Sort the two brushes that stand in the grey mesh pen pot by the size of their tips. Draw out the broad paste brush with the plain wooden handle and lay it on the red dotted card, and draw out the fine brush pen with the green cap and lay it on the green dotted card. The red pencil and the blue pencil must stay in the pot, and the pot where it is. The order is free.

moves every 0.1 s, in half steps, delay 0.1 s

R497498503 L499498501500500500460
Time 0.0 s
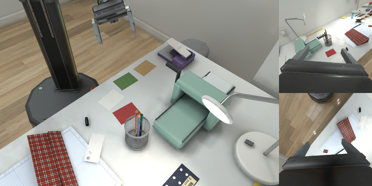C550 R389601326500600500600500500110e360571388 L484610402528539412406529483110e477573521

L503500497501496507460
L510500488503488516460
L521502478507478526500
L527504470510470537461
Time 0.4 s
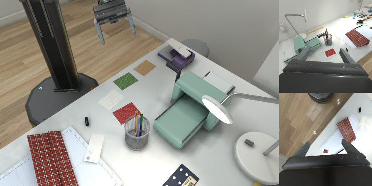C550 R388601326500600500600500500110e360571388 L486610400530543415405521477092e480574519

L533506465511466544500
L533506462513464547500
L533506462513462547500
L531506463513460547500
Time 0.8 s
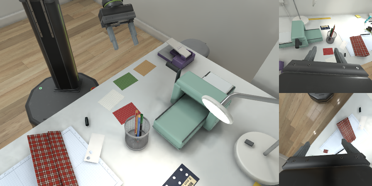C550 R389601326500600500600500500110e360571388 L493612391533562428412492453060e497574502

L531504463513462547500
L530504462513462550500
L529504463513462550500
L527504462512462549500
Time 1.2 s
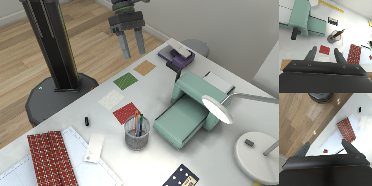C550 R389601326500600500600500500110e360571388 L500614382525580445437470428060e515565481

L527502462512462549500
L526500463513462550500
L524500462513462550500
L523500460512462549500
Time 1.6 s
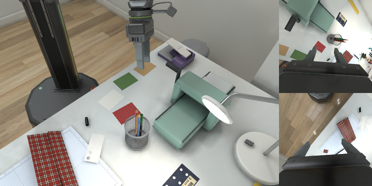C550 R389601326500600500600500500110e360571389 L507615373507591459475462411060e522556467

L523500460512464549500
L524500462512464549500
L525498459512462549500
L523498457512462549500
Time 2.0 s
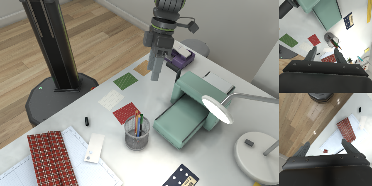C550 R389601326500600500600500500110e360571389 L513615363482593467516469406060e521559456

L523498457512462549500
L525496459513462547500
L518508460511468539500
L502528463507476529500
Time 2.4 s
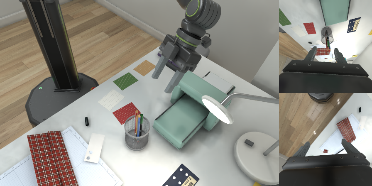C550 R389601326500600500600500500110e360571389 L519615353458585468550491414060e518564442

L490536474505486517500
L487532485503494506500
L487520495500498500500
hold
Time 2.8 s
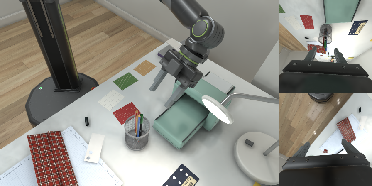C550 R389601326500600500600500500110e360572389 L517623347451581467558501418060e512570432

hold
hold
L499498501
hold
L496500501500500500466
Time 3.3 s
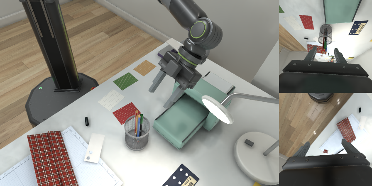C550 R389601326500600500600500500110e360572389 L517623347452581466558500418060e511571432

L487512495
L479526489
L472534485499500499500
L471538483
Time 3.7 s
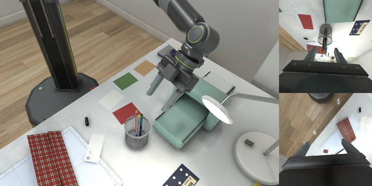C550 R389601326500600500600500500110e360572389 L515627345452581466558500418058e509573430

L472536485
L477532486
L479528489
L481524491
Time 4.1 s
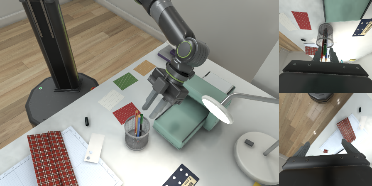C550 R389601326500600500600500500110e360572389 L509635341452581466558500418026e504578426

L482514492
L483506494
hold
hold
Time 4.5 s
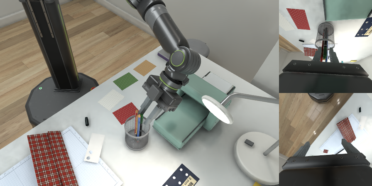C550 R389601326500600500600500500110e360572389 L506639339452581466558500418026e501580423

L499496501500500500474
hold
L497496503
hold
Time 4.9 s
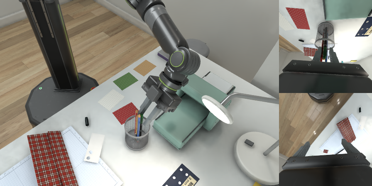C550 R389601326500600500600500500110e360572389 L506639339452581466558500418026e501580423

hold
hold
hold
hold
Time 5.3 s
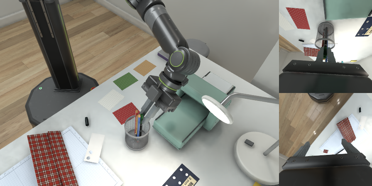C550 R389601326500600500600500500110e360572389 L506639339452581466558500418012e501580423

hold
hold
L496496504
L494494505
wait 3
L501482504
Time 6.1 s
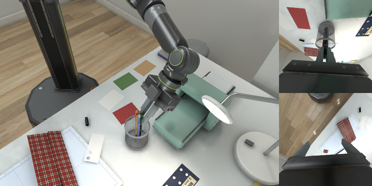C550 R389601326500600500600500500110e360572389 L505639339452581466558500418012e501580424

L504468504
L505460506500498500500
L504456507
L503442506
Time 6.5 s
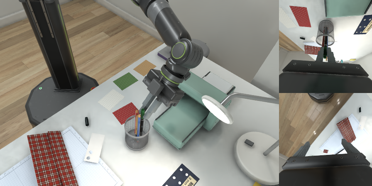C550 R389601326500600500600500500110e360572389 L506633340452581466558500419012e503578426

L501430504
L501426504
L501428504
L501444504
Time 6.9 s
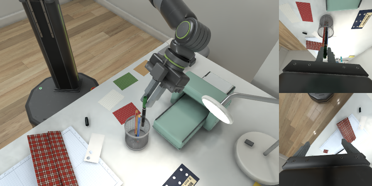C550 R389601326500600500600500500110e360572389 L507618340453581466558500419012e509573429

L500462503
hold
L497492503
hold
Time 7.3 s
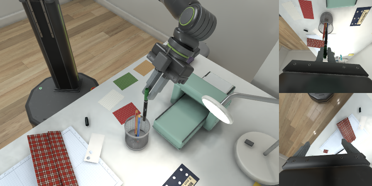C550 R389601326500600500600500500110e360572389 L508612340452581466558500419012e512569430

hold
L494496511499508490504
L489496521498514477500
L486492532498522462500
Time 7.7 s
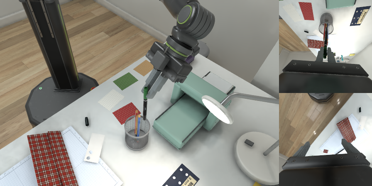C550 R389601326500600500600500500110e360572389 L507611342455583467555497416012e512569430

L484490539498528453500
L482490543497530449500
L479494546496530445500
L478498547494528443500
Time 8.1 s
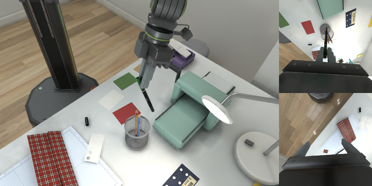C550 R389601326500600500600500500110e360572389 L504610350482594471531478408012e514569438

L473504551494524443500
L469516561491516443500
L463528569488504446500
L460540572491488457500
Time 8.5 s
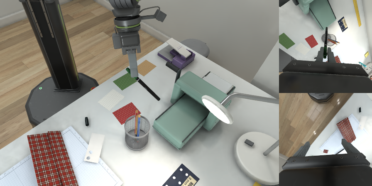C550 R389601326500600500600500500110e360571389 L498613362519592465504464407012e510577448

L460550575494474467500
L461562573503462473500
L461572573511454479500
L463578572521454481500
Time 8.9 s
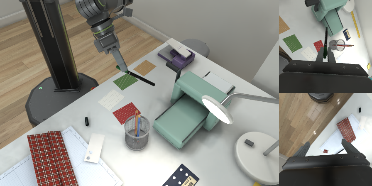C550 R389601326500600500600500500110e360571389 L490625378546583470515460410012e482602461

L464582570532458479500
L467582568544466477500
L467578562549474474500
L471572554552480474500
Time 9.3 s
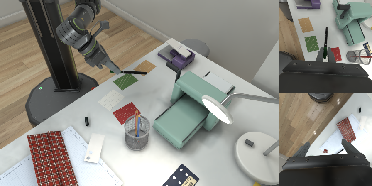C550 R388601326500600500600500500110e360571388 L483642394564576508537479409012e450612462

L475566547546486477500
L483562532530492486500
L491558517513496494500
L497548506504498499500
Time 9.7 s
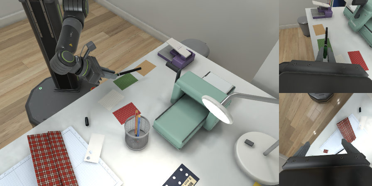C550 R389601326500600500600500500110e360571389 L479657402573559534543499410012e438612456

L497540503
L497532500
L499526501500500500514
L499514501
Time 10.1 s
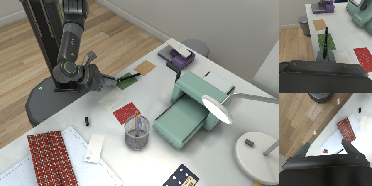C550 R389601326500600500600500500110e360571389 L479666402573559536544500410012e438612453

hold
hold
hold
hold
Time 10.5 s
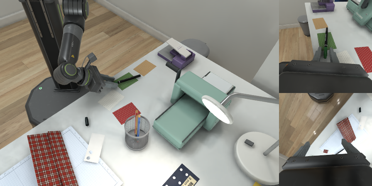C550 R389601326500600500600500500110e360571389 L479667402573559536544500410026e439612452

hold
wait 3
L500500500
hold
hold
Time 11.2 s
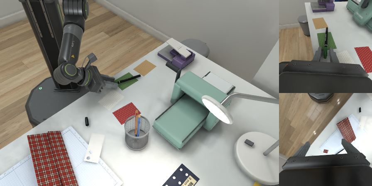C550 R389601326500600500600500500110e360571389 L479667402573559536544500410026e439612452

hold
L493476498
L486456494496498501514
L490450483481492506500
L499454472467482511500
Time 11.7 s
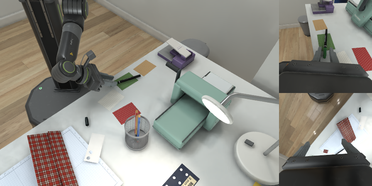C550 R389601326500600500600500500110e360571389 L478663401572560535545499410026e438612453

L507460464455476513500
L513468458450472516500
L515472457447472519500
L515470454445472517500
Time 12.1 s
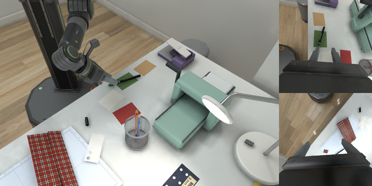C550 R389601326500600500600500500110e360571389 L479654393559577525560478423040e446612453

L515468454445470517500
L515468454447472519500
L516466455447472519500
L516464453445472517500
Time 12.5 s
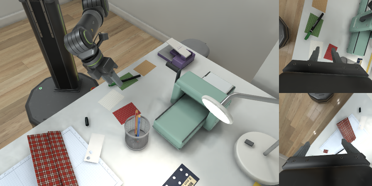C550 R389601326500600500600500500110e360571389 L483648382544590501579462451040e460610454

L516464453444472519500
L516464453444472519500
L518462454445472517500
L519460453447470519500
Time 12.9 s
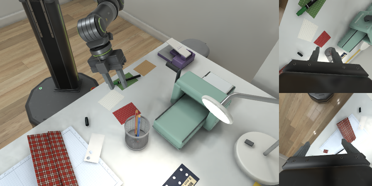C550 R389601326500600500600500500110e360571389 L486640371534590471591461487040e474606459

L519460453445470520500
L521458454445472517500
L520458457444472516500
L521460454445472517500
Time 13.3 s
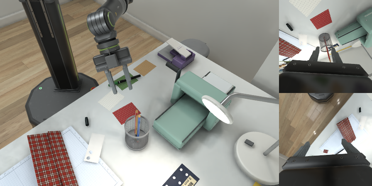C550 R389601326500600500600500500110e360571389 L491631360531577444595477521040e483601463

L522480453455478513500
L525502453468484510500
L519516464483492505500
L510520478
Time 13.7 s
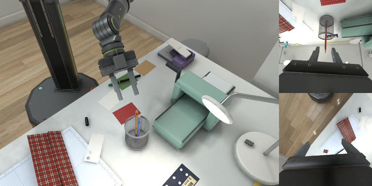C550 R389601326500600500600500500110e360571389 L496627350534559427591499541040e483601463

L503512492
hold
hold
hold
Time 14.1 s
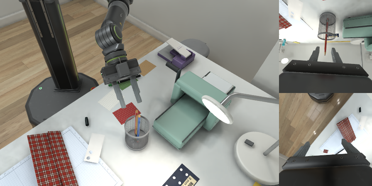C550 R389601326500600500600500500110e360571389 L498630346534557426591500542040e482602461

L503508492500498500484
L509516481
L511518476
L509516481
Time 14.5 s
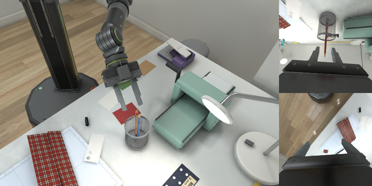C550 R389601326500600500600500500110e360571389 L499632344535557426590500543040e481602458

L508512482
L505512485
L505510487
L506508489
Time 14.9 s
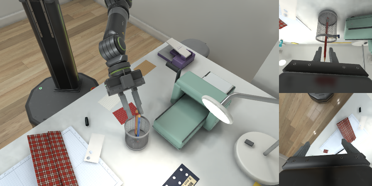C550 R389601326500600500600500500110e360571389 L501636339535557426590500543024e481603454

L503504494
hold
hold
L497496503500500500476
hold
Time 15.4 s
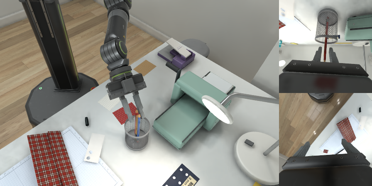C550 R389601326500600500600500500110e360571389 L502637338535557426590500543024e481603452

hold
hold
hold
hold
hold
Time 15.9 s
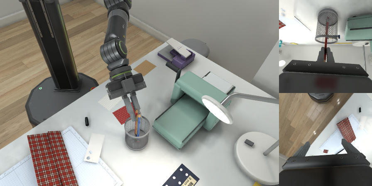C550 R389601326500600500600500500110e360571389 L502637338535557426590500543007e481603452

hold
L499498501499500499509
hold
hold
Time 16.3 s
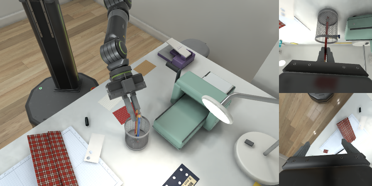C550 R389601326500600500600500500110e360571389 L502637337535557426590500543007e481603452

hold
hold
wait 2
L499482501
L499464501
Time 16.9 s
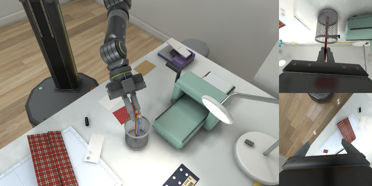C550 R389601326500600500600500500110e360571389 L502637338535557426590500543008e480603452

L499456501503500500500
L497454503
L497454503
L499454501
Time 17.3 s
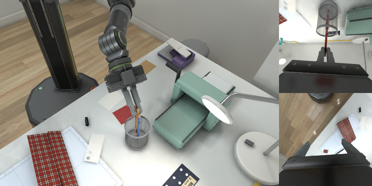C550 R389601326500600500600500500110e360571389 L502628338535558427590500543008e484601451

L501452501
L507450505
L514448509
L518448511
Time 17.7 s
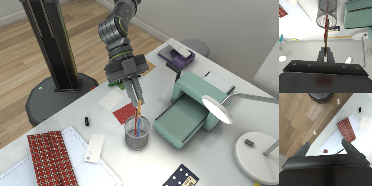C550 R389601326500600500600500500110e360571389 L503618338535558426590500543008e490597451

L515456511
L511468509
L504482504
hold
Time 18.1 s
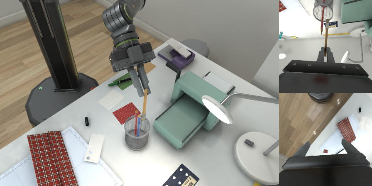C550 R389601326500600500600500500110e360571389 L507610340535558426590500543008e498591452

hold
hold
L514488512500500500504
L529478520501500499500
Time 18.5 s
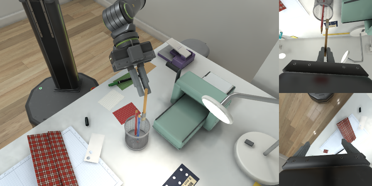C550 R388601326500600500600500500110e360571389 L507609340535558427590500543008e498590451

L529482525513508496500
L517496531526518496500
L492518524539526492500
L468536515546530488500
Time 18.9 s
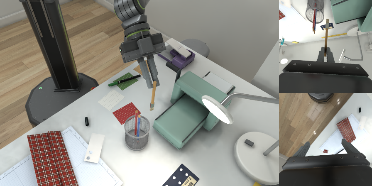C550 R389601326500600500600500500110e360571389 L512608345531567432594491534007e508580454

L457544512549532488500
L457546515550532490500
L460548515550532490500
L461548517549534488500
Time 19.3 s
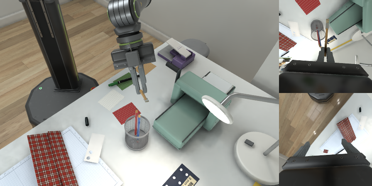C550 R388601326500600500600500500110e360571389 L504618348524586454597475504007e503586446

L462548518549534488500
L462550518549532488500
L461552517550532487500
L461554517550532487500
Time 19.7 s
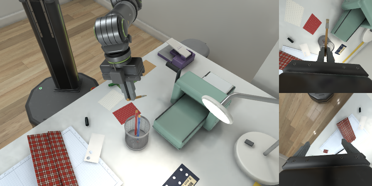C550 R389601326500600500600500500110e360571389 L496630351524596483591472469007e490594434

L462556518549532488500
L465556518549532488500
L467556517549534488500
L467556517549534488500
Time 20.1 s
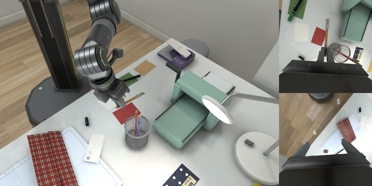C550 R389601326500600500600500500110e360571389 L488643355532594512577482438007e472600423

L470554514544530489500
L473552511537526490500
L483552508523516493500
L493552504507506496500
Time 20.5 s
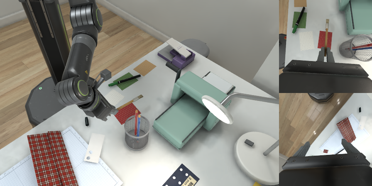C550 R388601326500600500600500500110e360571389 L482656357544583533561499420007e457600413

L498544504500502500500
L498534504
L499528501
L497522500500500500519
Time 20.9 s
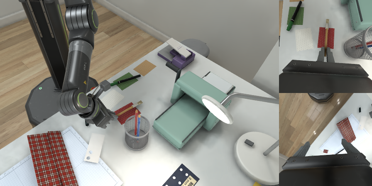C550 R389601326500600500600500500110e360571389 L482665358545582534559500419007e454599410

L497512503
hold
L500496503497500500500
L499496501
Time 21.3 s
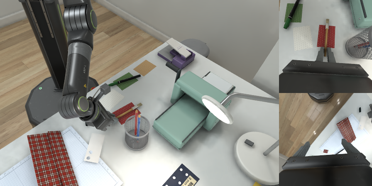C550 R389601326500600500600500500110e360571389 L482668358546582534559501419012e454598409

hold
hold
hold
L496482501
L493462498500500500534
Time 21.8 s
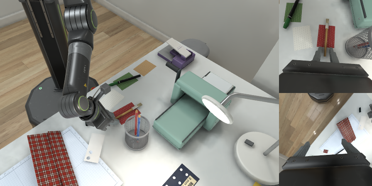C550 R389601326500600500600500500110e360571389 L482668358545583533559500419026e454599409

L487446495
L483438491
L481438488
L481442488
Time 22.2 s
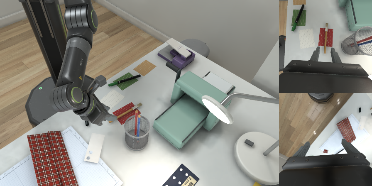C550 R389601326500600500600500500110e360571389 L479656356545583533559500419044e454599411

L483454491
L489470494
L494486500
L497494503
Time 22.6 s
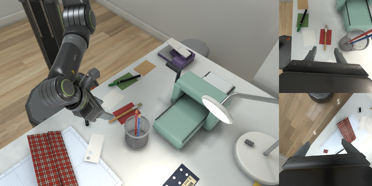C550 R389601326500600500600500500110e360571389 L476648353545583533559500419060e453599409

hold
hold
hold
hold
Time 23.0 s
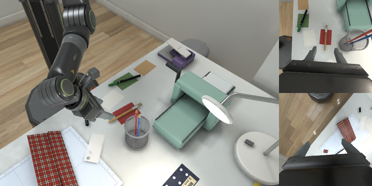C550 R389601326500600500600500500110e360571389 L476648353545583533559500419060e453599409

hold
hold
hold
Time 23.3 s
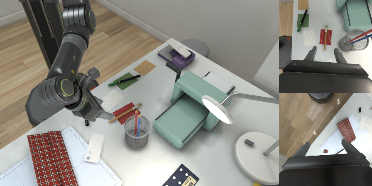C550 R389601326500600500600500500110e360571389 L476648353545583533559500419060e453599409

hold
hold
hold
hold
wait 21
done
